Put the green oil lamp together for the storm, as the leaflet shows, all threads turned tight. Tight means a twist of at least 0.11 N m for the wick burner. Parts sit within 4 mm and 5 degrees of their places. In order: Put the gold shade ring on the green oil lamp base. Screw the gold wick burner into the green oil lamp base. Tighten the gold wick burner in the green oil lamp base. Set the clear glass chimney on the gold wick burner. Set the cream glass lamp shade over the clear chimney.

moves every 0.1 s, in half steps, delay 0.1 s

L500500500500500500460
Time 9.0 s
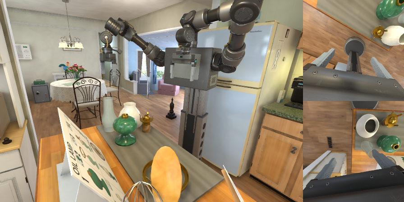C517 R432536500500600500576500435110e443456560 L541533458500600500424500565110e590454420

L500510488500494500460e505500497
L499524471498486501460e510502494
L495542449499478503460e518502491
L493556430499470503460e517514482
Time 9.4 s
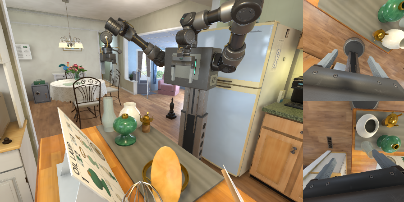C517 R432536500500600500576500435110e443456560 L541537454500600499420500560085e591455419

L491564419499464503468e514536468
L492568416498462504500e510552462
L492568416499462505500e511558461
L492570416499462505500e511558463
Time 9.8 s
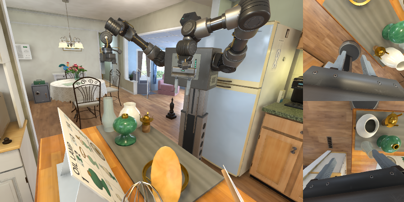C517 R432536500500600500576500435110e443456560 L539552435497600499406498534046e594464412

L492570416498462504500
L493568415498462504500
L492568416500462504500
L492570416500462504500
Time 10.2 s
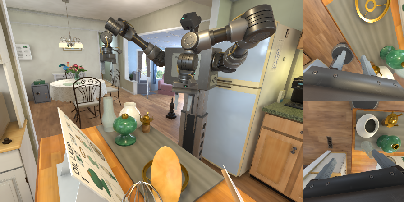C517 R432536500500600500576500435110e443456560 L537565420496600498401496511046e595473407

L491570415499462505500
L489568416499464505500
L492568416499462505500
L491568419500462504500
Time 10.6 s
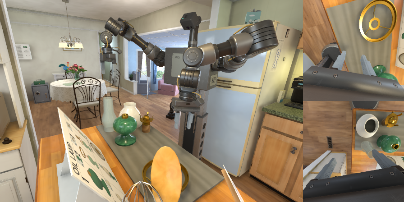C517 R432536500500600500576500435110e443456560 L535580402494600497402493484046e596486402

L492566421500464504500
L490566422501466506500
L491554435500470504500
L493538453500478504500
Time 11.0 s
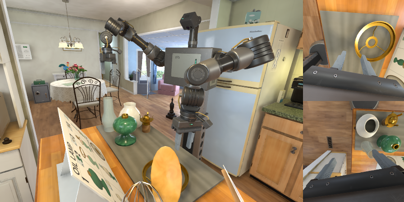C517 R432536500500600500576500435110e443456560 L534594385492600496409491459046e595498400

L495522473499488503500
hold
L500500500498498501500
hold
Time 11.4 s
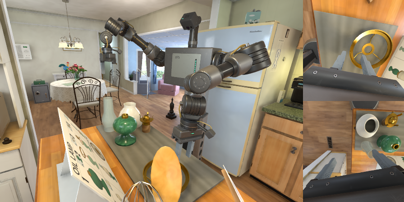C517 R432536500500600500576500435110e443456560 L533598380491599495413490452046e593503400

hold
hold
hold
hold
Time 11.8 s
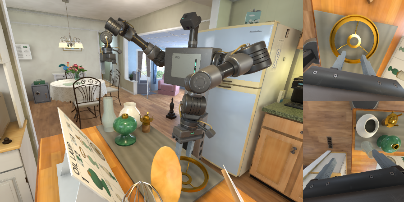C517 R432536500500600500576500435110e443456560 L533598380491599495413489451046e593503399

L518498503
L539498507
L544498506
L538500505
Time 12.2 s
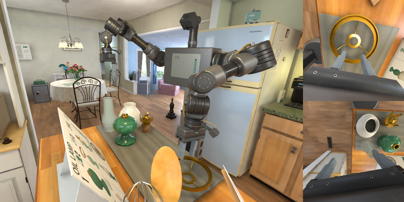C517 R431536500500600500576500435110e443456560 L538598381491599495413489451046e597502399

L521500504
L507500503
hold
L500500500
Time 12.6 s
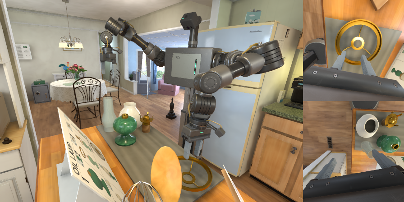C517 R432536500500600500576500435110e443456560 L542598381491599495413489451046e602502398

hold
hold
hold
hold
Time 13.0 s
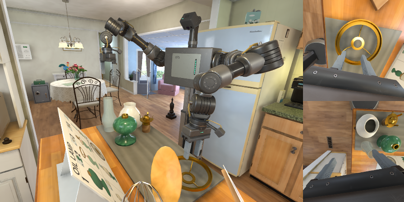C517 R432536500500600500576500435110e443456560 L542598381491599495413489451046e602502398

hold
L516500504
L535500507
L552500509
L560500511
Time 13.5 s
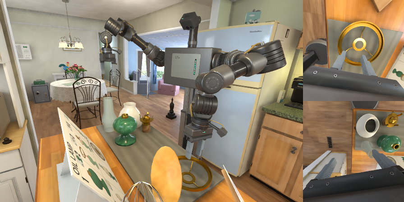C517 R431536500500600500576500435110e443456560 L545598382491599495413489451046e606502397

L550500510498502501500
L535500507
L516500504500500500500
hold
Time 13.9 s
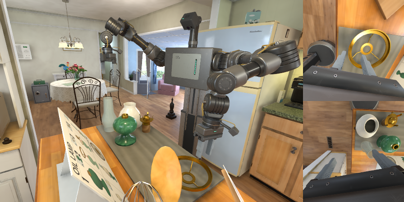C517 R432536500500600500576500435110e443456560 L556598384490599494413488452046e616501396

hold
hold
hold
hold
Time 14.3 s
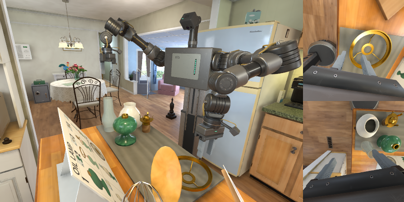C517 R432536500500600500576500435110e443456560 L556598384490599494413489452046e617501396

hold
hold
L501522502
L501544502502500499500
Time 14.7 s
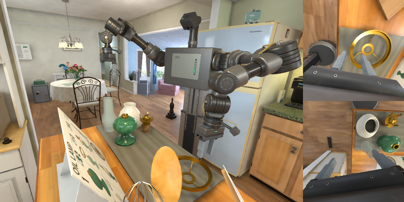C517 R432536500500600500576500435110e443456560 L556598384490599494413489452046e617501396

L503554501
L500552500
L500546500
L501538502
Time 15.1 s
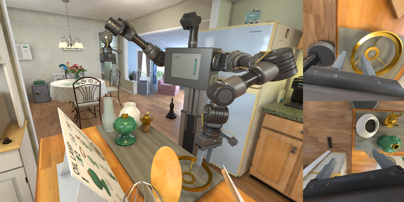C517 R432536499500600500576500435110e443456560 L556609384491599495413490452046e615507396

L501522502
hold
hold
L500498500500500500460
L500500500500500500460
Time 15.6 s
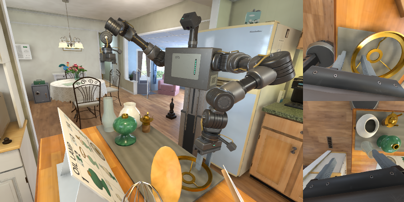C517 R432536500500600500576500435110e443456560 L556613384491599495413489452046e614511396

L500500500500500500460
L500500500500500500460
hold
hold
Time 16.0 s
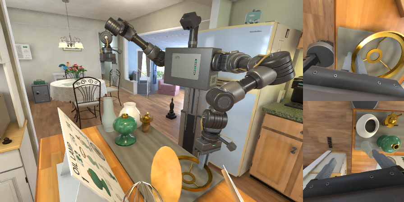C517 R432536500500600500576500435110e443456560 L556613384491599495413490452013e614511396

hold
hold
L502474499
L497448502
L474428518500510500500
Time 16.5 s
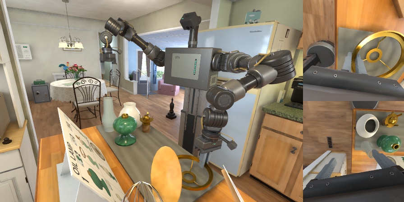C517 R432536499500600500576500435110e443456560 L556610384491599495413490452013e614510396

L451424539500518500500
L431430553500522500500
L419440560500522500500
L418450561500522500500
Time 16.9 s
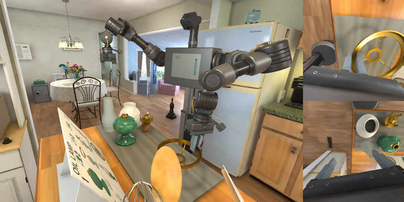C517 R432536500500600500576500435110e443456560 L545595393490599496408490463013e609501397

L418452561500520500500e424464520
L418452561500520500500e418464526
L416452562500520500500e421468529
L414452563501522502500e422470533
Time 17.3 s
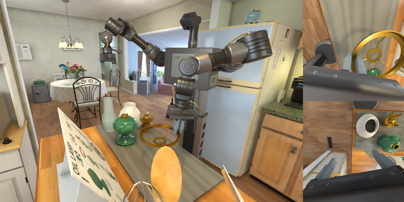C517 R432536499500600500576500435110e443456560 L528585405491600498403490478013e593494401

L417452564501522502500
L418452561499520503500
L418452561499520503500
L418452561498520501500
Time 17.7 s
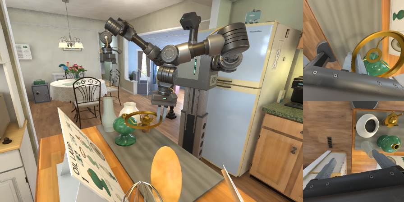C517 R432536500500600500576500435110e443456560 L510575419490599499401490493013e577487409

L416454562498522501500
L417464564501524502500
L421476559501524502500
L443498541499518503500
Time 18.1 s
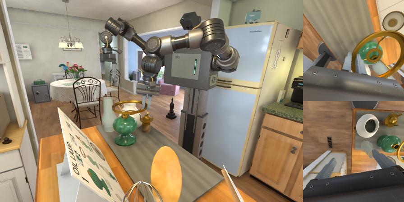C517 R432536500500600500576500435110e443456560 L490566433490599501401490512013e557482424

L468516524499514503500
L489518509
hold
hold
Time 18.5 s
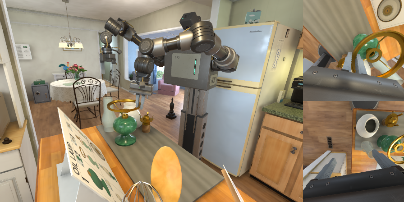C517 R432536500500600500576500435110e443456560 L486569437489599502402489518013e553483427

hold
hold
hold
hold
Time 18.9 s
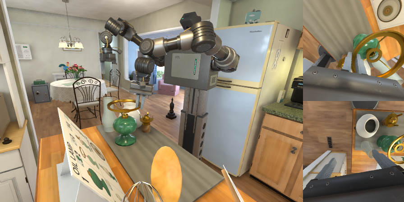C517 R432536500500600500576500435110e443456560 L486569437489599502402489518013e553483427

hold
L502500499
L500504500500502500500
L499508503
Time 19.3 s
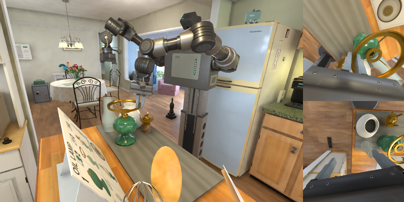C517 R432536500500600500576500435110e443456560 L486569436489599502402489518013e553483427

L499510503
L499510503
L501512502
L501512502501502502500
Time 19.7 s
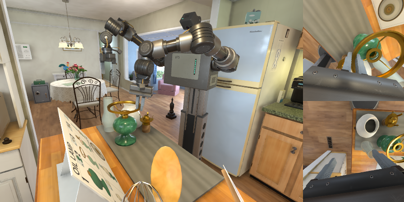C517 R432536500500600500576500435110e443456560 L486572437489599502402489519013e552485427

L500510500
L500510500
L500510500
L500510500
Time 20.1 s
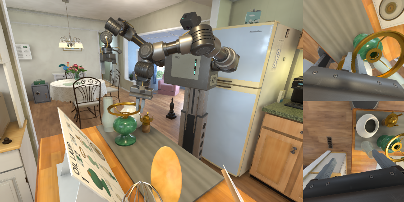C517 R432536500500600500576500435110e443456560 L486575437489599502403489519013e552487426

L500510500
L501510502
L503510501
L502510499
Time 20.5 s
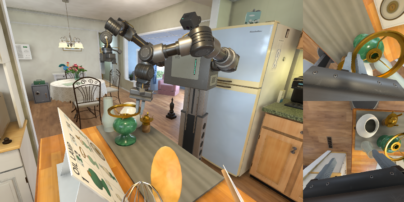C517 R432536500500600500576500435110e443456560 L486577437489599502403489519013e552488426

L500508500
L500506500
hold
hold
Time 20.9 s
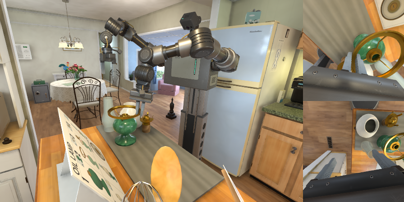C517 R432536500500600500576500435110e443456560 L486578437488599502403488520013e552489426

hold
L501502502
L501504502499498498500
L501504502
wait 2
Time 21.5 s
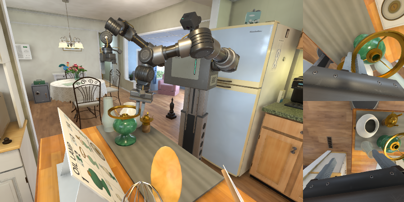C517 R432536500500600500576500435110e443456560 L486578437489599502402489519013e552490426

L500500500500500500500
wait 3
L500500500500500500523
hold
hold
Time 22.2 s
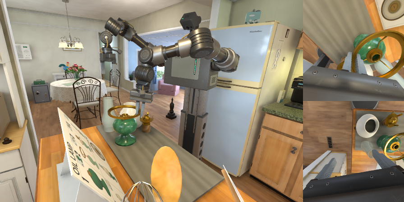C517 R432536500500600500576500435110e443456560 L486579437489599502402489519013e552490426

hold
hold
hold
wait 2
R519510500500480500460 L502480499
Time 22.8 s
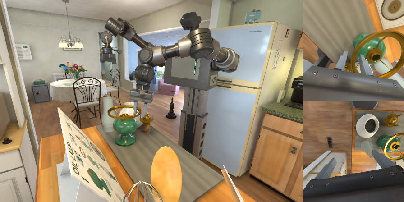C517 R432536500500600500576500435110e443456560 L486579437489599502402489519036e552490426

R539524500500458500460 L505458501499500498540
R563538500500438500460 L523442503499500498540
R577546500500422500460e499504494 L545442508500500496540
R582550497500414500472 L572458508499500494540
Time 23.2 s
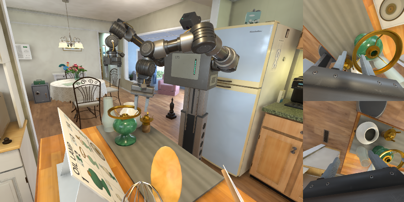C517 R441542500500600500593500464079e443457560 L489570438490599501402490519049e554484426

R584550492500412500500 L594480509499500494540
R580550485500414500500 L605494507500500493539
R575550481500414500500e508508451 L603500508500500493500
R572552476499414498500e512510442 L601502509500500493500
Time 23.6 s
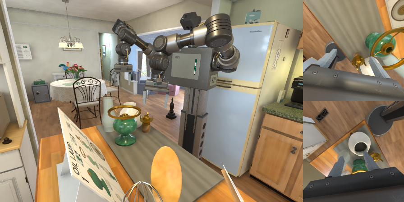C517 R458553498499600500596501527058e443459555 L508565440494600501402494519107e565478419

R571552474499412498500e517516431 L602502511500500493500
R568552469500412500500e518520426 L601500512500500493500e559472481
R565550461500412500500e523524421 L592500510499500494500e552468490
R562550456500414500500e527526421 L572500508e539480491
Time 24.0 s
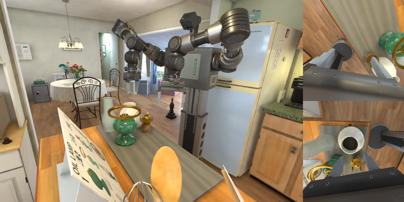C517 R472564492499600500560500580058e446462541 L529566442498600500402498519110e578475412

R559552451500412500500e532528418 L550502505500500496500
R555552444500412500500e539530418 L524502502
R550552440499414498500e544532422
R549552438499416498500
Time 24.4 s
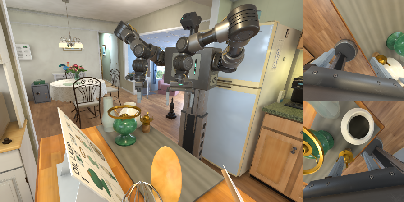C517 R485575481500600500500500600058e453468523 L538566443500600499402500519110e584472411

R545546443500422500500
R536536455498438501500
R525524468498456501500
R513512483500478500500
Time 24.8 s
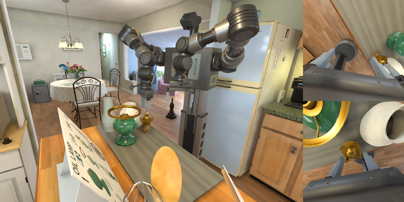C517 R494584470500600500451500587058e463475509 L538566442500600499402500519110e584472411

R502502496500494500500
hold
hold
hold
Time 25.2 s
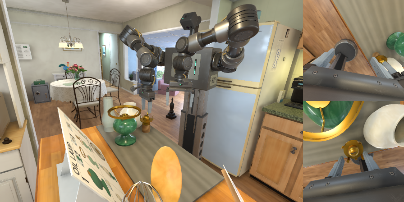C517 R494585468500600501445499584058e465476507 L538566443500600499402500519110e584472411

hold
hold
R500518500499500498500
R500536500
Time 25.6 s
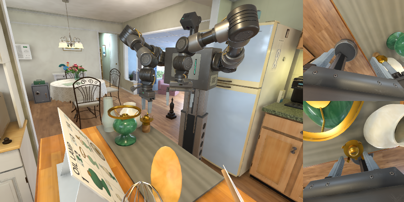C517 R495585468500600500446500584058e465476507 L538566443500600499402500519110e584472411

R500544500
R500544500498500501500e503526486
R500540500e502526487
R502530499
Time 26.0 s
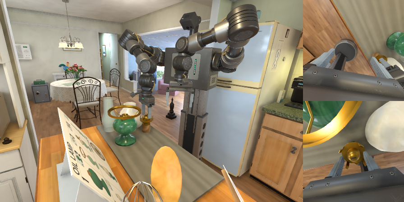C517 R495594468500600500446501584058e464482504 L538566443500600499402500519110e584472411

R501516502
hold
hold
R500500500500500500460
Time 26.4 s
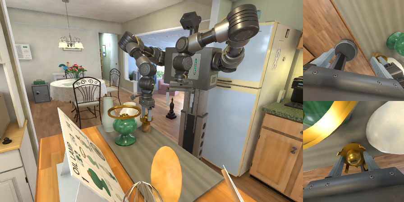C517 R495597468500600499446501584058e464486503 L538566443500600499402500519110e584472411

R502500499500500500460
R502500499500500500460
R500500500500500500460
R500500500500500500460
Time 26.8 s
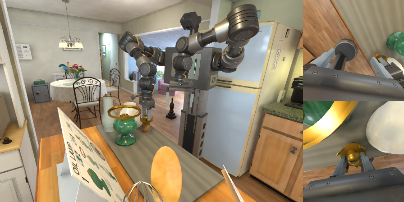C517 R495597468500600499446501584041e464486503 L538566443500600499402500519110e584472411

R500500500500500500490
R500500500500500500490
R500500500500500500490
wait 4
R500476500
R501448502500498500500
R502426503500488500500
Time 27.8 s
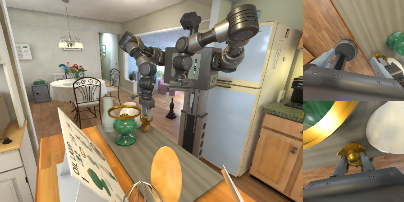C517 R495596468500600499446501584041e464485503 L538566443500600499402500519110e584472411

R504416507500474500500
R507412508500448500500e518422529
R507412508500426500500e526420531
R505418504501416502500
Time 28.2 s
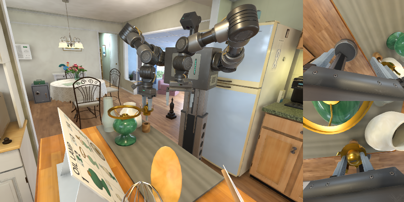C517 R495579469500600499429501571041e465470509 L538566443500600499402500519110e584472411

R502424499501414502500
R497430495502412499500
R490436492502414499500
R485442486500414500500e525454522
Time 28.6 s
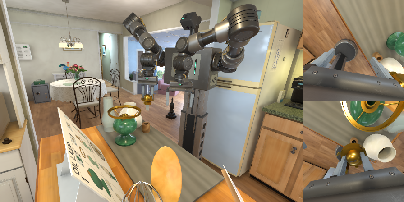C517 R496561469500600500400500508041e471455517 L538566443500600499402500519110e584472411

R480448482500414500500e529460517
R476456475500414500500e512482509
R470464469498412501500e507494503
R461474463498414501500e500506493
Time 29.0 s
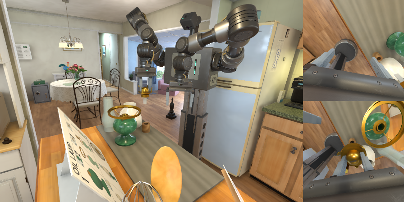C517 R492551465501600500411500454041e474449519 L538566443500600499402500519110e584472411

R454482455501414502500e497518483
R447490448501412502500e497528472
R442500442501412502500e497540464
R440508438500412500500e496550458
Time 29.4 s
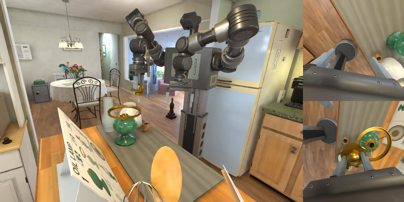C517 R482547456500600500456500410041e474453516 L538566443500600499402500519110e584472411

R442518442500414500500e509546457
R447526450498416501500
R459532459498422501500
R475532473498438501500 L501498502
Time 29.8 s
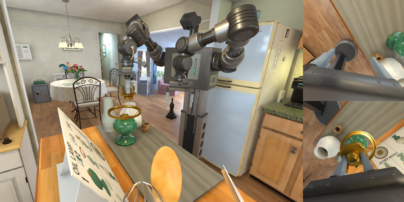C517 R470551444501600501517500401041e476462507 L538566442500600499402500519110e584472411

R488528488499458503500
R496516498498478501500
R500506500500492500500
hold
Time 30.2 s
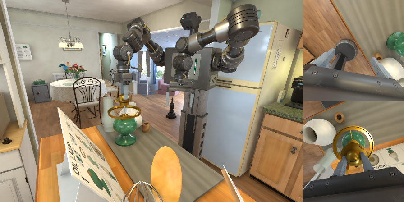C517 R467557440500600500549500413041e478466504 L538566442500600499402500519110e584472411

hold
hold
hold
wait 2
R499502503
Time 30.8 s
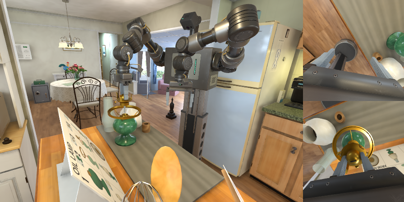C517 R467557440500600500549500413041e478466503 L538566443500600499402500519110e584472411

R502508503498500501500
R502510503
R501510502
R500510500
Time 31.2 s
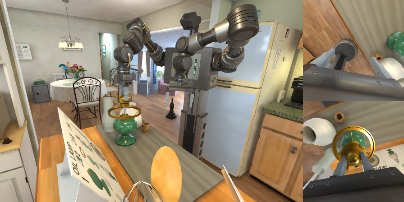C517 R467558441500600500549500413041e477466504 L538566443500600499402500519110e584472411

R500510500
R500510500
R500510500
R500510500
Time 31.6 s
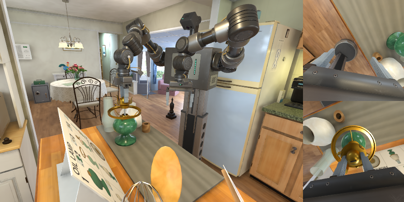C517 R467561440500600500549500413041e476467503 L538566443500600499402500519110e584472411

R501510502
R501510502
R500510500
R500510500
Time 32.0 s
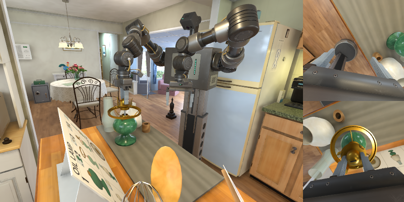C517 R467563441500600500549500413041e476469503 L538566443500600499402500519110e584472411

R500510500
R500510500
R500510500
R501510502
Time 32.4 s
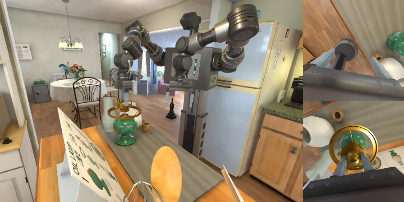C517 R467565440500600500549500413041e475470502 L538566443500600499402500519110e584472411

R501510502
R500510500
R500510500
R500510500
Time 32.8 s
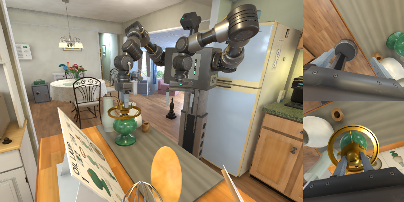C517 R467568440500600500549500413041e475472502 L538566443500600499402500519110e584472411

R501510502
R501508502
R500508500
R500510500
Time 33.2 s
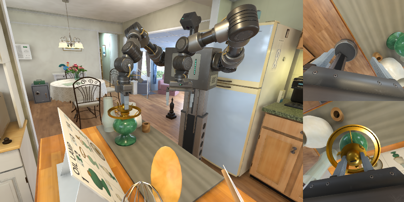C517 R467570440500600500549500413041e475473501 L538566443500600499402500519110e584472411

R500510500
R500510500
R500506500
R501504502
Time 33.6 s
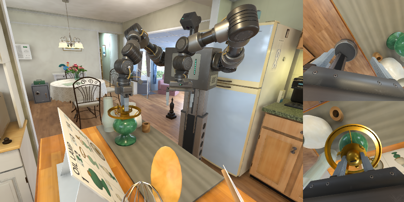C517 R467572440500600500549500413041e474474501 L538566443500600499402500519110e584472411

hold
hold
R501498502
R501498502499508498500
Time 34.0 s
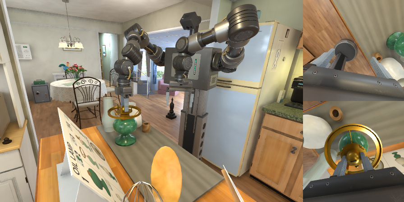C517 R467573440500600500549500413041e474475501 L538566442500600499402500519110e584472411

R501500502499542498500
R501502502499580498500
R501504502499598498500
R501504502499602498500
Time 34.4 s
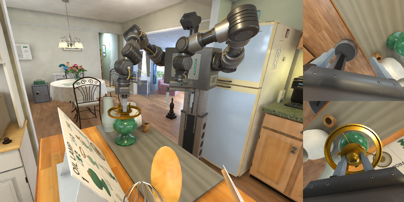C517 R467573440500600500512500401041e473476501 L538566442500600499402500519110e584472411

R501504502499600498500
R501504502499600498500
R501504502498602501500
R501504502500604500500
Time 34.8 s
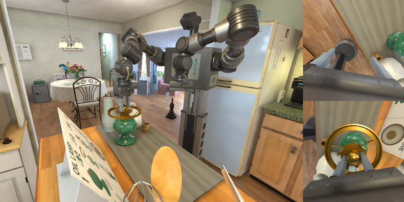C517 R467573440500600500442500419041e469481501 L538566442500600499402500519110e584472411

R501504502499602498500
R501502502499602498500
R501502502500602500500
R501504502500600500500
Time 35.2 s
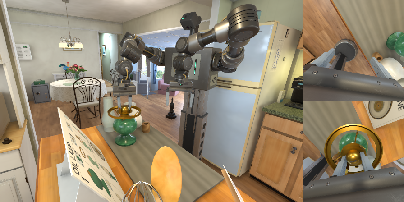C517 R467573440500600500402500480041e467486501 L538566443500600499402500519110e584472411

R501504502500602500500
R501502502500604500500
R499502503499602498500
R499504503499602498500
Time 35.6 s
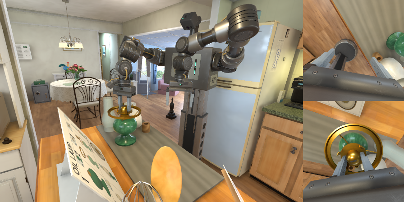C517 R467573440500600500415500552041e465491500 L538566442500600499402500519110e584472411

R499504503499602498500
R499504503500604500500
R499504503499602498500
R499502503499602498500
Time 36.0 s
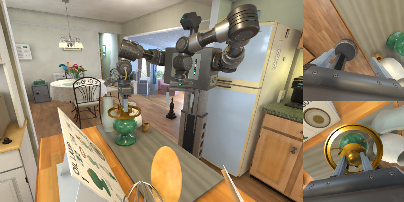C517 R467573440500600499482500598041e464496500 L538566442500600499402500519110e584472411

R499504503499602498500
R499504503500600500500
R499502503500602500500
R499502503500604500500
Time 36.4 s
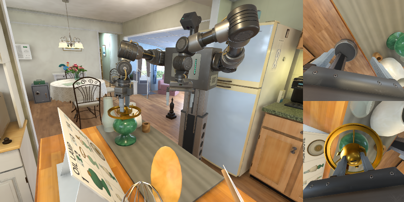C517 R467573440500600500545501589041e464497500 L538566442500600499402500519110e584472411

R499504503500604500500
R499504503499602498500
R499502503499600498500
R499502503500600500500
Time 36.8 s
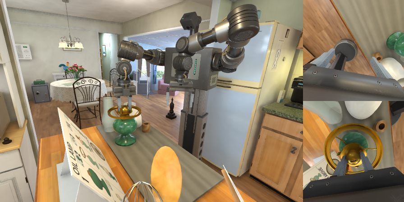C517 R467573440500600499594500534041e464497500 L538566442500600499402500519110e584472411

R499504503500602500500
R499504503500602500500
R499504503500602500500
R499504503499602498500
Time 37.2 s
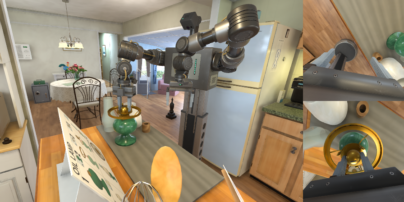C517 R467573440499600499592500461041e464497500 L538566442500600499402500519110e584472411

R499504503499596498500
R499504503499580498500
R501504502500558500500
R501502502500530500500
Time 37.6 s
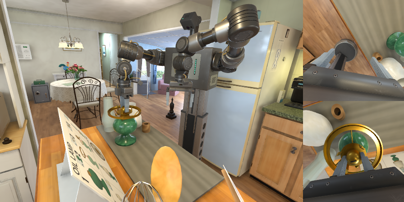C517 R467573440499600499551500414041e464497500 L538566442500600499402500519110e584472411

hold
hold
R500500500500500500540
R500500500500500500540
R500500500500500500540
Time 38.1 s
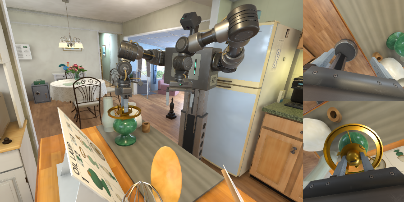C517 R467573440499600500543500410041e464497500 L538566443500600499402500519110e584472411

R500500500500500500540
R500500500500498500537
hold
R500498500500500500500
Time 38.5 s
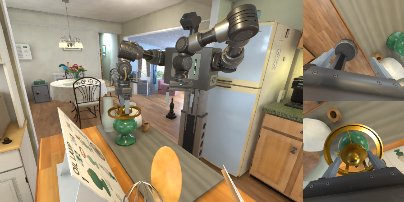C517 R467574440499600500543500410096e464497500 L538566443500600499402500519110e584472411

hold
R501500502500492500500
R501502502500454500500e502476503
R500502500500414500500e506458506
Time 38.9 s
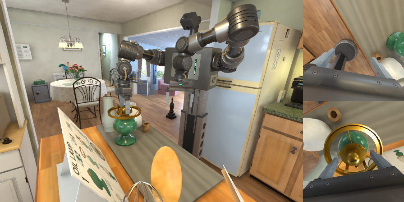C517 R467573440499600500545500411097e464496500 L538566443500600499402500519110e584472411

R501500502500394500500
R501500502500390500500e508468502
R500500500500388500500
R498498501500388500500
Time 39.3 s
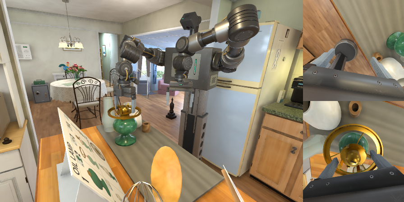C517 R467574440500600499592500461097e466489501 L538566443500600499402500519110e584472411

R500500500500388500500
R500498500501390502500
R501498502501390502500
R501498502501388502500e507486500
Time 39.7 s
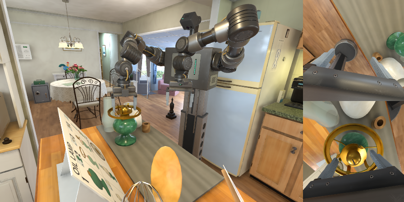C517 R467574440500600500591500540097e468484501 L538566443500600499402500519110e584472411

R501500502500388500500e501494502
R499500498500388500500e500500500
R497498499500388500500e500500500
R500500500500390500500e500500500
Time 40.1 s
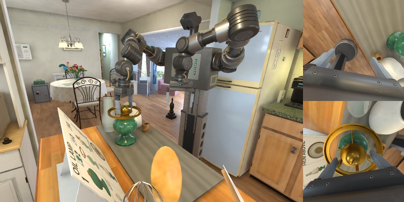C517 R467574440500600500532500595097e469482501 L538566443500600499402500519110e584472411

R501500502500390500500e500498500
R502498499500390500500e499498503
R500498500498388501500e500498500
R500500500501388502500e500504500
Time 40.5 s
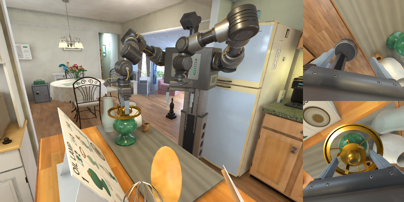C517 R467574440500600500454500589097e469482501 L538566443500600499402500519110e584472411

R498498501501390502500e500502500
R500500500500388500500e500498500
R500500500500390500500e501496502
R500498500500390500500e500498500
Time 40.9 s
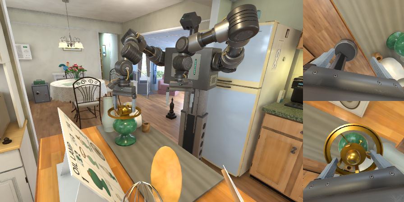C517 R467573440500600500404500526097e469482501 L538566443500600499402500519110e584472411

R501498502500390500500e498500501
R500498500500390500500e498502501
R500500500500390500500e500500500
R500500500500388500500e502498499
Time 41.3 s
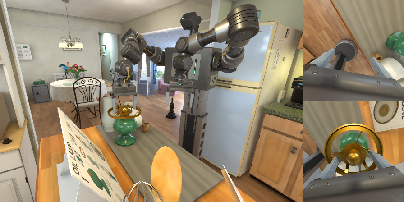C517 R467573440500600500414500448097e469482501 L538566443500600499402500519110e584472411

R500500500501388502500e501498502
R501500502501390502500
R500498500500388500500
R500498500500392500500
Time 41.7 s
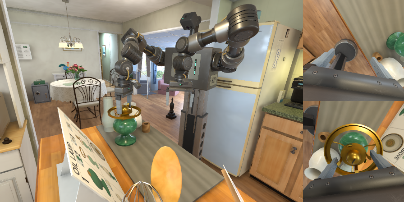C517 R467573440500600500479500402097e470481501 L538566443500600499402500519110e584472411

R501498502500416500500
R501500502500442500500
R500500500500470500500
hold
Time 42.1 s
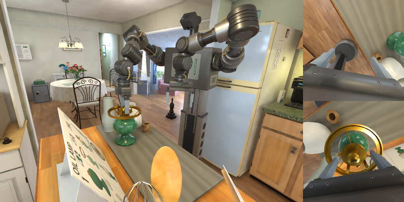C517 R467573441500600500541500409097e472477501 L538566443500600499402500519110e584472411

hold
R500500500500502500460
R500500500500500500460
R500500500500500500460
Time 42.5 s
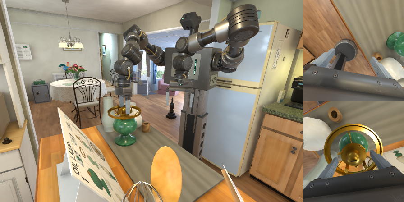C517 R467573440500600500545500411097e473477501 L538566443500600499402500519110e584472411

R501500502500500500460
R501500502500500500460
R500500500500500500460
R500500500500502500460
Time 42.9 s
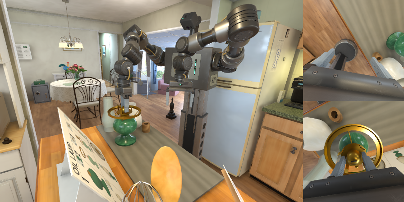C517 R467573440500600500545500411042e473477501 L538566443500600499402500519110e584472411

R498500501500502500490
R498500501500500500490
R498500501500500500490
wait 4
R500500500500522500500
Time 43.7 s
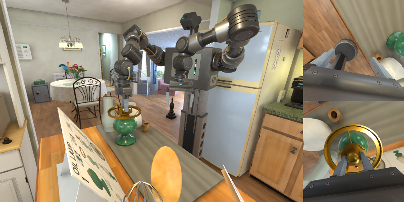C517 R467573440500600500545500410041e473477501 L538566443500600499402500519110e584472411

R500504500500562500500
R498506501500592500500
R498508501500602500500
R498508501500606500500
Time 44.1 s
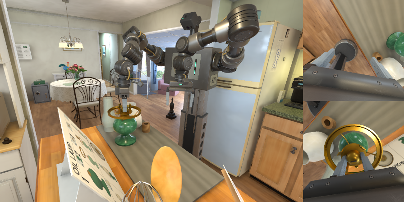C517 R467573440500600500508500400041e471479501 L538566443500600499402500519110e584472411

R498508501499606498500
R499506503499604498500
R499506503499604498500
R499506503500606500500
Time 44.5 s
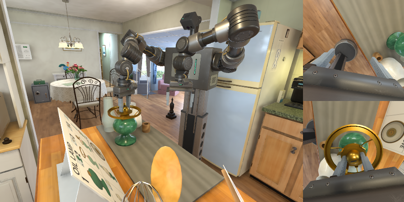C517 R467573440500600500437500423041e468484501 L538566443500600499402500519110e584472411

R499506503500604500500
R499506503500604500500
R499506503500604500500
R499506503500606500500
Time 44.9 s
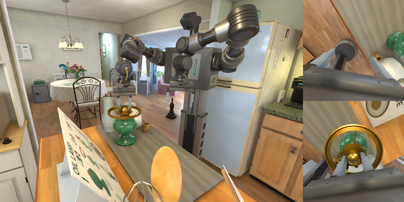C517 R467573440500600499401500488041e466489501 L538566443500600499402500519110e584472411

R499506503500604500500
R500506504499606498500
R502506503499604498500
R502506503501606497500
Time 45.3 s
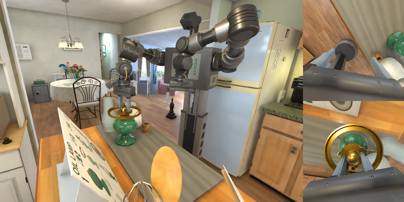C517 R467573440499600499420500560041e464494500 L538566442500600499402500519110e584472411

R502506503501604497500
R502506503499602498500
R501506502499604498500
R501506502499604498500
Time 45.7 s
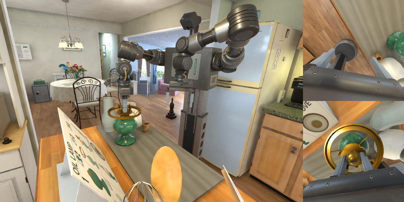C517 R467574440499600499484501599041e464497500 L538566442500600499402500519110e584472411

R501506502499604498500
R501506502499604498500
R501506502500604500500
R501506502500604500500
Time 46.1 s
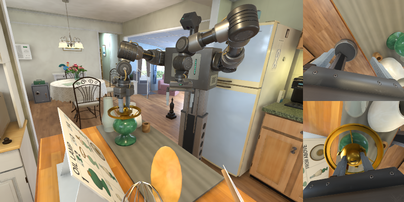C517 R467574440500600499557501582041e464497500 L538566443500600499402500519110e584472411

R501506502499606498500
R501506502499604498500
R501506502499604498500
R501506502502604499500
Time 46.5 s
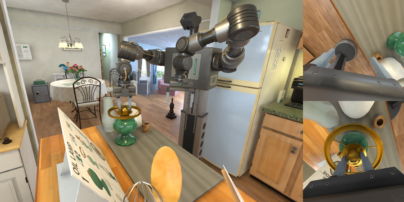C517 R467574440499600499598501520041e464497500 L538566443500600499402500519110e584472411

R501508502501602497500
R501506502499594498500
R500506500499584498500
R500506500501568497500
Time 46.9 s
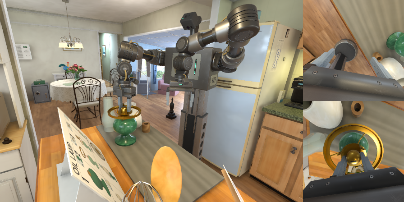C517 R467574440499600499586500449041e464497500 L538566443500600499402500519110e584472411

R500508500499556498500
R498508501500544500500
R498506501500532500500
R498506501500518500500
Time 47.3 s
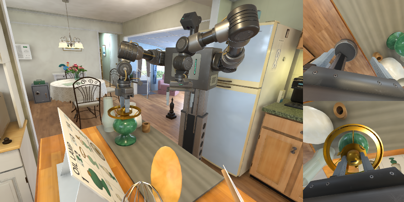C517 R467574440499600499558500419041e464497500 L538566443500600499402500519110e584472411

hold
hold
R498500501500500500500
hold
hold
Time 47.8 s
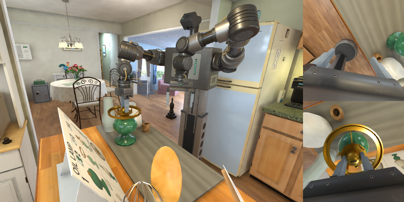C517 R467574440499600499552500415041e464497500 L538566443500600499402500519110e584472411

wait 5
R498500501500500500517
hold
hold
hold
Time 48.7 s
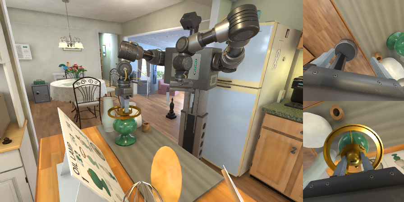C517 R467574440499600500552500415050e464497500 L538566443500600499402500519110e584472411

hold
hold
hold
hold
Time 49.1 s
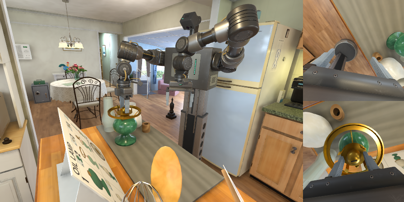C517 R466574440499600499552500415058e464497500 L538566443500600499402500519110e584472411

R500478500
R501458502501496497500e511450503
R500450504502474496500e517430506
R497454511506448494528e525430503
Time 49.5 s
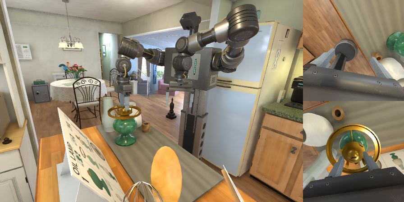C517 R466569440501600500555500416058e465492501 L538566443500600499402501519110e584472411

R491464520509430492500e528436504
R483474526511420491500e526452501
R477482532512416493500e524468497
R474486534513416494500
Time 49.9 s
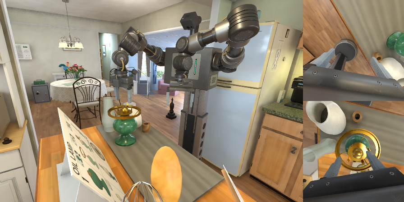C517 R463561446504599509593500462086e471478501 L538566443500600499402500519110e584472411

R473488537514416496500
R470488539513414499500
R468490540515416502500e514478503
R468492540515416505500e506480506
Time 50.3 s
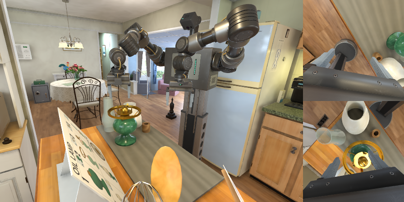C517 R458559453498598518599499516086e474474501 L538566443500600499402500519110e584472411

R465494539513416506500e498474515
R463494536511416507500e489470525
R463494536511416510500e477470532
R467492534510416513500e470470539
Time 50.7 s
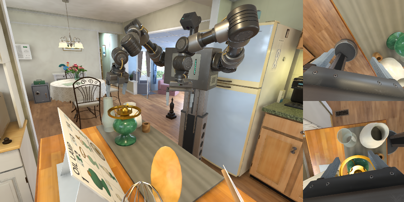C517 R450558461480596521571499571086e474468504 L538566442500600499402500519110e584472411

R467494531508416514500e462472549
R468496528506414513500e452478557
R471500525504414514500e445482564
R471502522499418514500e436494569
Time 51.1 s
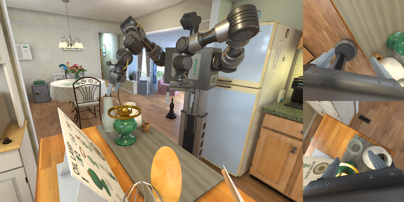C517 R443557468460592504508500600086e463462518 L538566443500600499402500519110e584472411

R475506520497418514500e428506578
R480508517497416514500e414530589
R484512512494418513500e411544593
R486516508493424511500
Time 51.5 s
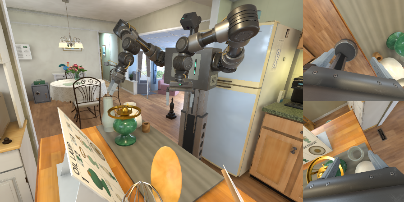C517 R439558471457588479456500590086e451464530 L538566443500600499402500519110e584472411

R493518504493442509500
R500514500494460506500
R503508498498478504500
hold
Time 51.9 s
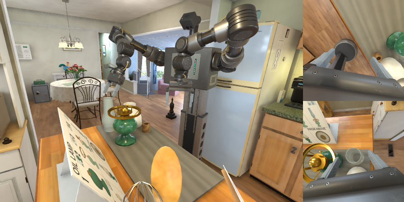C517 R438562472464584459425500566086e438472547 L538566443500600499402500519110e584472411

hold
hold
hold
hold
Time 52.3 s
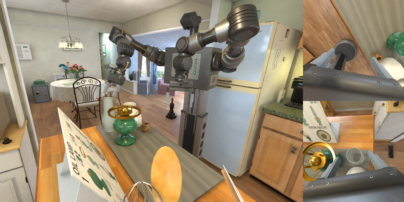C517 R438562471464584459424500566086e438472547 L538566442500600499402500519110e584472411

hold
hold
R496516493
R491534489
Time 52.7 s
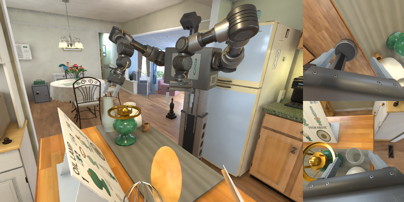C517 R438562471464584459425500566086e438472547 L538566443500600499402500519110e584472411

R488544488499498498500e486542492
R488546488e482550497
R489544490e486550492
R493542492
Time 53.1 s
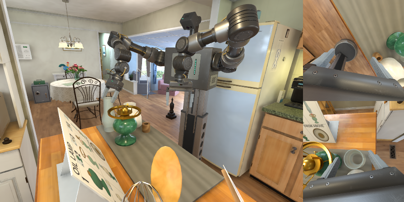C517 R435571469465584459424501565086e435480545 L538566443500600499402500519110e584472411

R496536493
R496528493
R497516495
hold
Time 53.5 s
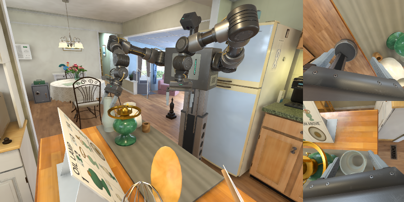C517 R434578467465584458424501565086e434488543 L538566443500600499402500519110e584472411

hold
R501498502500500500462
hold
R500500500
hold
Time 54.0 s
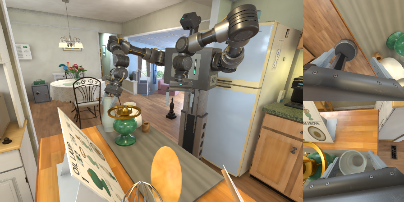C517 R434578467465584458424501565069e434488543 L538566443500600499402500519110e584472411

hold
hold
hold
hold
R500476500
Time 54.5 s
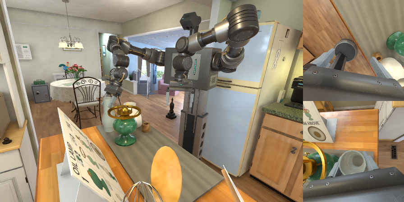C517 R434578467465584458424501565057e434488543 L538566443500600499402500519110e584472411

R502450499
R503420498500498500500
R504402500501494502500
R507390500500492500500e518430529
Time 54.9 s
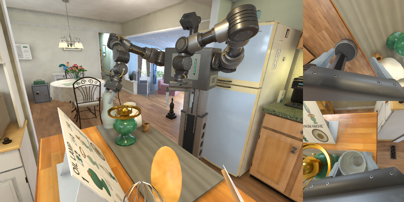C517 R434570467466584458424501565057e435482545 L538566442500600499402501519110e584472411

R509390499500492500500
R511390498500492500500
R516394495500492500500
R521394497498492501500
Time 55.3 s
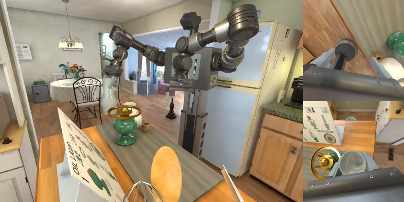C517 R436544467468584457419500559057e439465552 L538566443500600499402500519110e584472411

R532396495499492503500e533440515
R548406494501492502500e539440507
R565422491500490500500e540448497
R583452478500490500500
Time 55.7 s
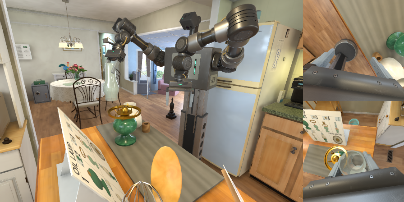C517 R442526466470584455416500555057e445456554 L538566443500600499402501519110e584472411

R587484462500492500500
R573502435500492500500
R552508412500490500500
R537508403500492500500
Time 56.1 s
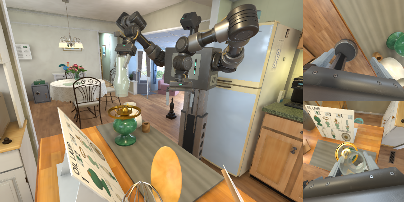C517 R459520458473584453413500549057e453451545 L538566443500600499402500519110e584472411

R523506409500494500500e539510425
R513504429498494501500e532508444
R507500454
R503498477498498501500
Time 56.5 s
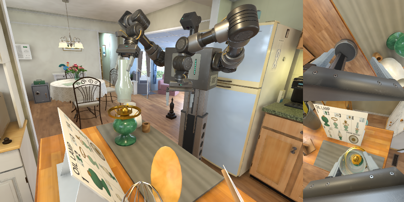C517 R465522439475584452411499545057e461453529 L538566442500600499402500519110e584472411

hold
hold
hold
hold
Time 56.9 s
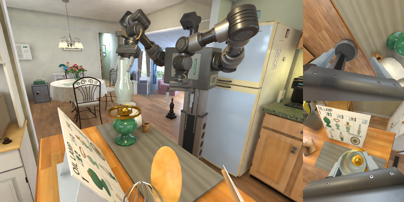C517 R465522436476584451410499544057e462453527 L538566443500600499402500519110e584472411

hold
hold
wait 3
R501500502
R499504503501500497500
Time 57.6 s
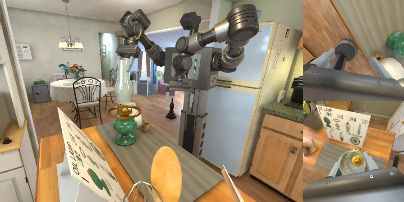C517 R465522436476584451410499544057e462453527 L538566443500600499402500519110e584472411

R499508503
R499510503
R500510504499500498500
R500510504
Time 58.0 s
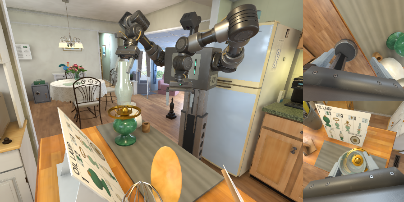C517 R465524436477584452410500544057e461454527 L538566443500600499402500519110e584472411

R501510502501498497500
R501510502
R501510502500500500500
R501510502
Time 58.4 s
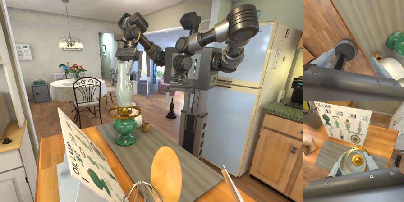C517 R465527437478585452410502543057e459456527 L538566443500600499402500519110e584472411

R500508500
R501508502
R501510502
R501510502
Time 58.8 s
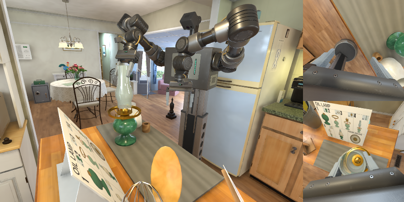C517 R465529437478585452410502544057e459457527 L538566443500600499402500519110e584472411

R501510502
R501510502
R501510502
R500510500
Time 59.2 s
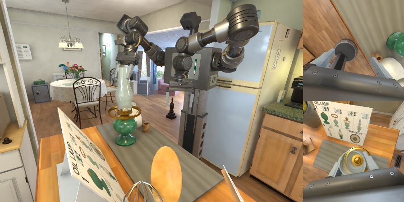C517 R465531437478585451410502544057e458458526 L538566443500600499402500519110e584472411

R500510500
R501508502
R501508502
R501508502
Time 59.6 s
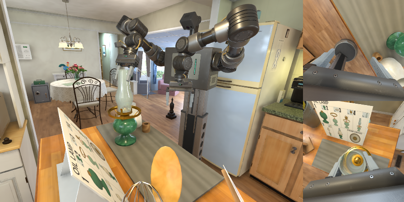C517 R465534437478585452410501544057e457460525 L538566443500600499402500519110e584472411

R501508502
R501508502
hold
hold
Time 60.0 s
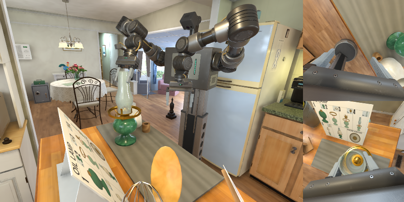C517 R465535437478585451410502544057e457461525 L538566443500600499402500519110e584472411

hold
R502500499
hold
R502502499
hold
R501502497
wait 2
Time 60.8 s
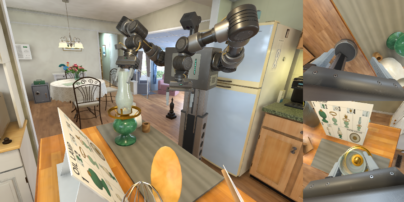C517 R465535437478585452410501544057e457461525 L538566443500600499402500519110e584472411

R500500500
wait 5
R500502500500500500523
hold
hold
hold
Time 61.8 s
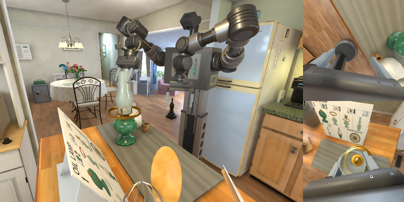C517 R465536437478585452410501544065e457461525 L538566443500600499402500519110e584472411

hold
hold
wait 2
R504478511
R509454523
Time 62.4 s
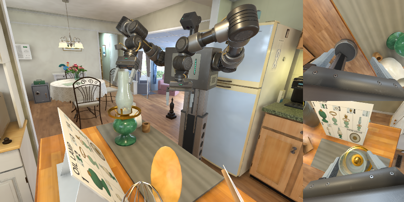C517 R465536437478585452410501544080e457461525 L538566443500600499402500519110e584472411

R515434533500496500500
R518432541498488501530
R511468557492462502500
R500518570488438503500
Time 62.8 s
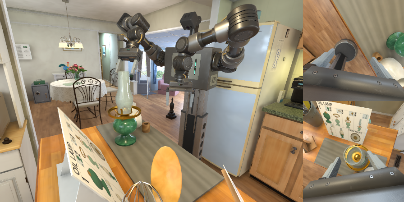C517 R468524443479584450408501540080e457454532 L538566442500600499402500519110e584472411

R488558577485428502500e397572623
R483574576487430501500
R486582574487434498500
R492582572487436498500
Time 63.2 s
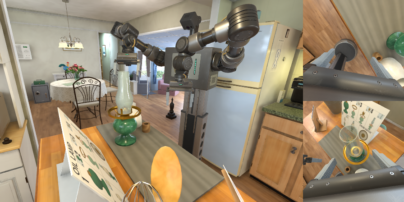C517 R466532458504579438400501494110e438466556 L538566443500600499402500519110e584472411

R493582574488434496500
R493580577487434494500
R489580579489436493500
R487582580490438492500e489556544
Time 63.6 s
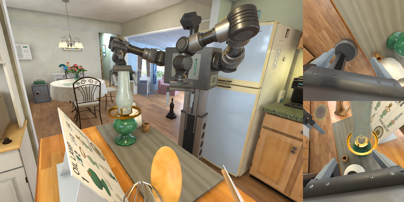C517 R465549473535572441414500449110e427487576 L538566443500600499402500519110e584472411

R490578576492438491500e494538517
R491572571493442492500
R494554555494456494500
R495536538497470495500
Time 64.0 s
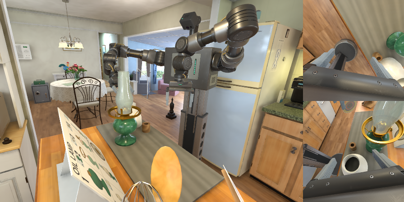C517 R462565490562566458444500417110e426497581 L538566443500600499402500519110e584472411

R496520521501484497500
hold
hold
R502500499500500500500
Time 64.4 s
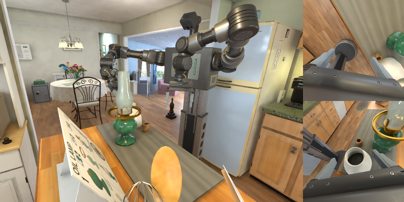C517 R461570495569564466456500410110e425499579 L538566443500600499402500519110e584472411

hold
hold
hold
R511522496501500502500
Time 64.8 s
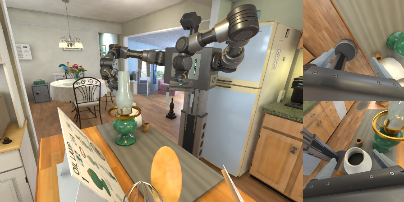C517 R461570495569564466456500410110e425499579 L538566443500600499402500519110e584472411

R524542490
R528552488
R525550487
R522548489
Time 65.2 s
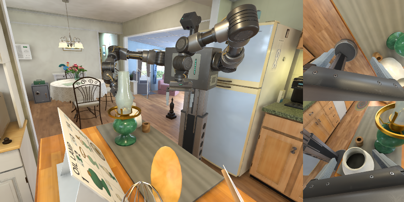C517 R466580492569564467457500410110e425504575 L538566443500600499402500519110e584472411

R519540493
R512522497
hold
hold
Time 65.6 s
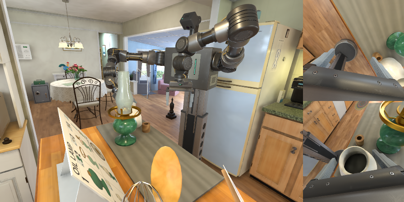C517 R469586491569564467456500410110e425507572 L538566443500600499402500519110e584472411

R500500500500500500462
hold
hold
hold
hold
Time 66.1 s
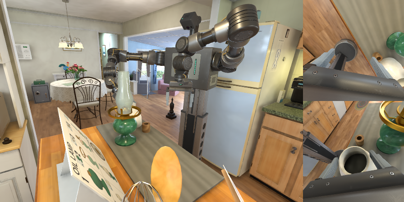C517 R469586491569564467456500410086e425507572 L538566443500600499402500519110e584472411

hold
hold
hold
R501476502
R500448500
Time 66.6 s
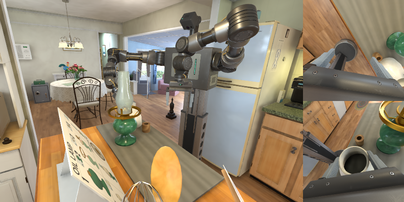C517 R469585491569564467456500410081e425507572 L538566443500600499402500519110e584472411

R501416497498502501500e503452521
R502396496498504501500
R502386496500504500500
R501386495499504498500
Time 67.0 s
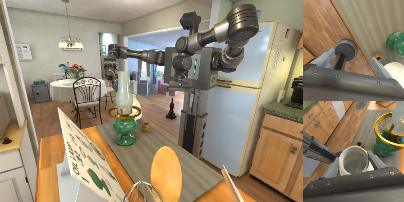C517 R469565491568565465454500411081e426496578 L538566443500600499402500519110e584472411

R499388491497504499500
R500390488498506501500
R502388487500506500500
R503386486499506498500e514452508
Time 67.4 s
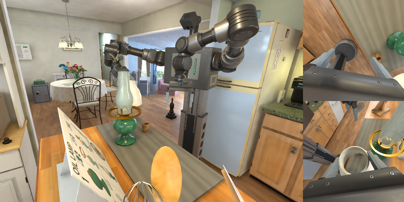C517 R469544489566565463451500413081e427490581 L538566443500600499402501519110e584472411

R501390483e515448502
R501388478497504499500
R502392476498506501500
R501394471498506501500
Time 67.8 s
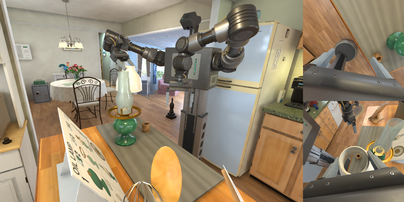C517 R469521486565565461448500415081e430479582 L538566443500600499402500519110e584472411

R501392467500506500500
R502396461499506498500
R503398454497506499500
R501402448498506501500
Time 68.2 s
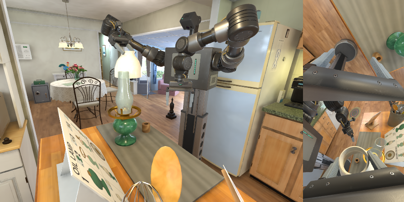C517 R469499478564565458444501417081e434469576 L538566443500600499402500519110e584472411

R502406438498506501500
R503414431498506501500
R504424421500506500500
R503436412500506500500
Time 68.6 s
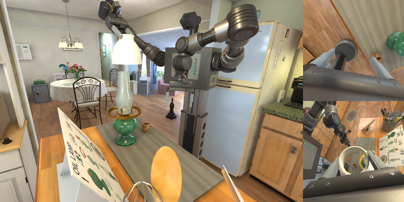C517 R469480465562565455441500419081e442458563 L538566443500600499402501519110e584472411

R502454403497508499500
R502476398497508499500
R501520416500508500500
R498556438500508500500
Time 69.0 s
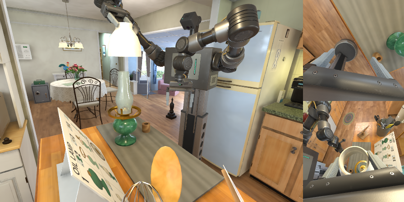C517 R470473444560565452437500422081e453451544 L538566442500600499402500519110e584472411

R496562470
R495548491
R498524504498502501500
hold
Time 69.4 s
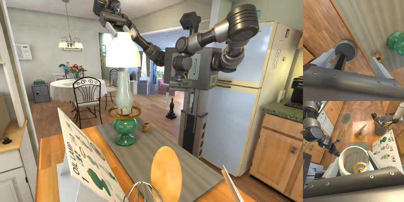C517 R469484438558565450435500424081e451457537 L537566442500600499402501519110e584472411

R504498502500500500500
hold
hold
hold
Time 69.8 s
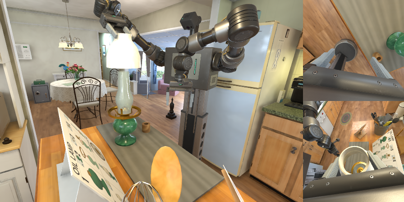C517 R470485438558565450435500424081e450458538 L538566442500600499402500519110e584472411

hold
R500496504
hold
hold
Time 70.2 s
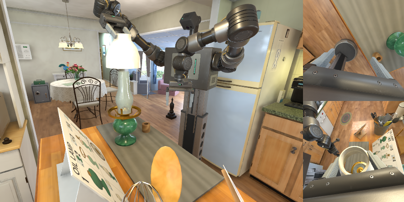C517 R469485438558565450435500424081e450458538 L538566443500600499402500519110e584472411

hold
hold
R498518501
R498540504
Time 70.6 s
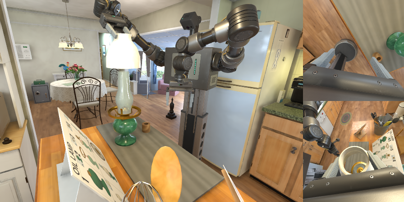C517 R469485438558565450435500424081e450458538 L538566442500600499402500519110e584472411

R498556504
R497562502
R499572503
R499578503
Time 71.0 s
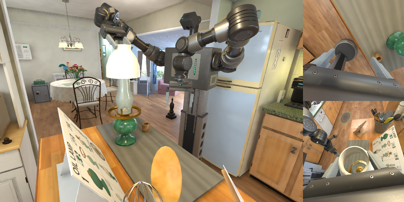C517 R469498438558565450435500424081e445464539 L538566443500600499402500519110e584472411

R501582502
R501582502
R501572502
R500564504
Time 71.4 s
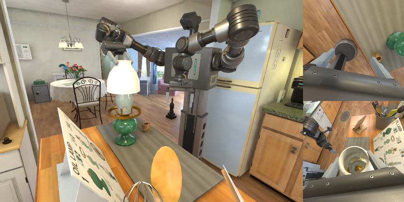C517 R469515438558564450435500424081e440473540 L538566443500600499402500519110e584472411

R501556502
R501552502
R501552502
R502552503
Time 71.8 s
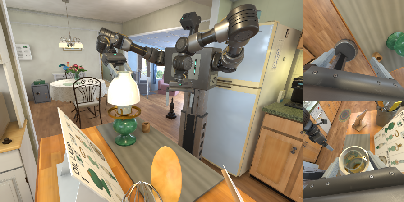C517 R469528438558564450435500424081e437480540 L538566443500600499402500519110e584472411

R501548502
R499536503
R501518502
R501502502
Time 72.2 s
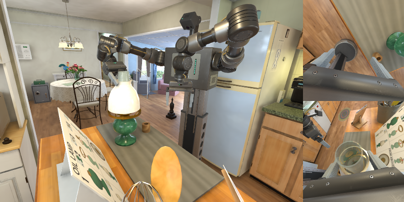C517 R469538438558565450435500424081e435486540 L538566442500600499402500519110e584472411

hold
hold
hold
R501498502
hold
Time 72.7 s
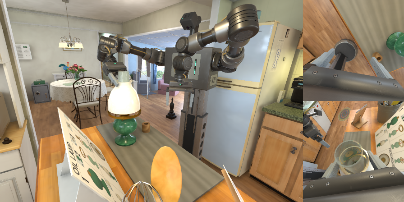C517 R469538438558565450435500424081e435487539 L538566443500600499402500519110e584472411

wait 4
R501496502
hold
hold
R501498502
R501502502
R502508503
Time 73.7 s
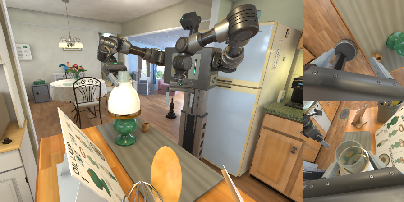C517 R469538438558565450435500424081e435487540 L538566443500600499402500519110e584472411

R501510502500502500500
R499508503
R499506503
R501508502
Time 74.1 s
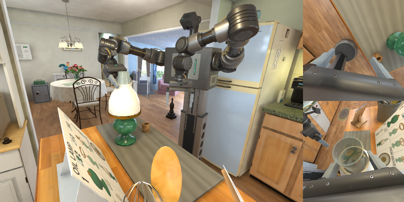C517 R469541438557565450434500425081e435488540 L538566442500600499402500519110e584472411

R503508501
R501506502
R500504500
R500502500
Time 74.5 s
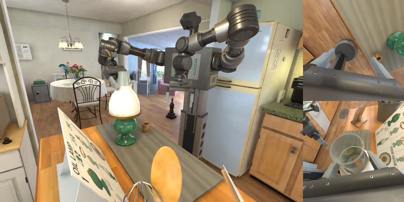C517 R469543438557565450434500425081e434489540 L538566442500600499402500519110e584472411

R501500502
hold
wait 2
R500500500500500500523
hold
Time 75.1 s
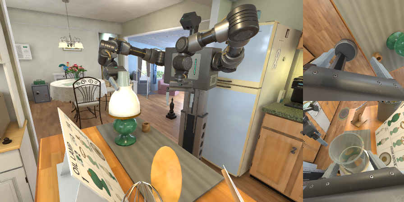C517 R469543438557565450434500425081e434489540 L538566443500600499402500519110e584472411

hold
hold
hold
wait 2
R501500502
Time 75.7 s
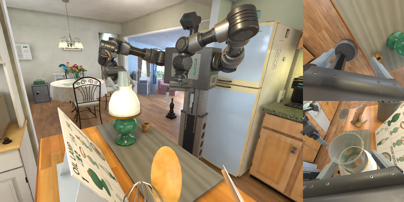C517 R469543438557565450434500425104e434490539 L538566443500600499402500519110e584472411

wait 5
R499500498
hold
hold
hold
R488486512
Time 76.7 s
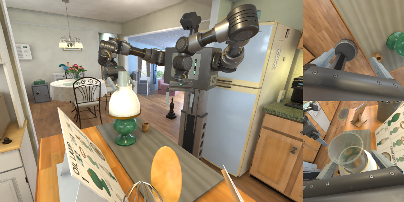C517 R469543438557565450434500425104e434490539 L538566443500600499402500519110e584472411

R475470524
R461454535
R453450542500500500506
R441456554
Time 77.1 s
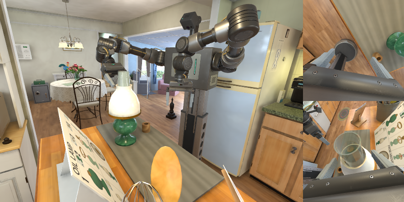C517 R464538442557565450434500425104e433487544 L538566442500600499402500519110e584472411

R432466562
R428478562
R435488558
R448494545
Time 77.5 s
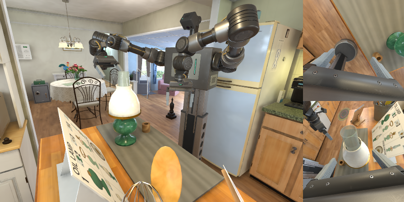C517 R450530454557565449434500425110e431482555 L538566443500600499402500519110e584472411

R465496531
R483496515
hold
hold
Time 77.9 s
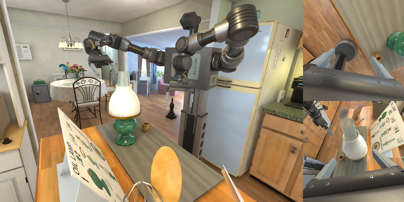C517 R442529462557564450434500425110e431481560 L538566443500600499402500519110e584472411

hold
hold
hold
hold
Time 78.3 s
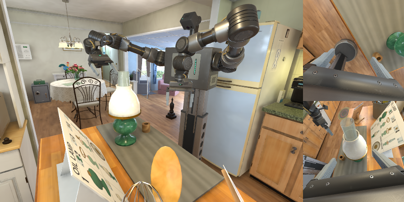C517 R442529462557565450434500425110e431481560 L538566443500600499402500519110e584472411

hold
hold
hold
hold
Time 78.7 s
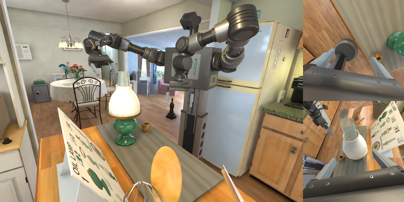C517 R442529462557565450434500425110e431481560 L538566443500600499402500519110e584472411

hold
hold
hold
hold
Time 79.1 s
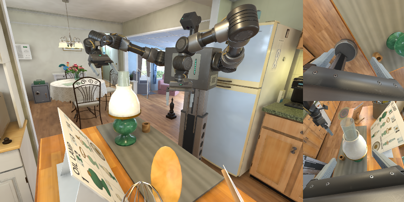C517 R442529462557565450434500425110e431481560 L538566443500600499402500519110e584472411

done
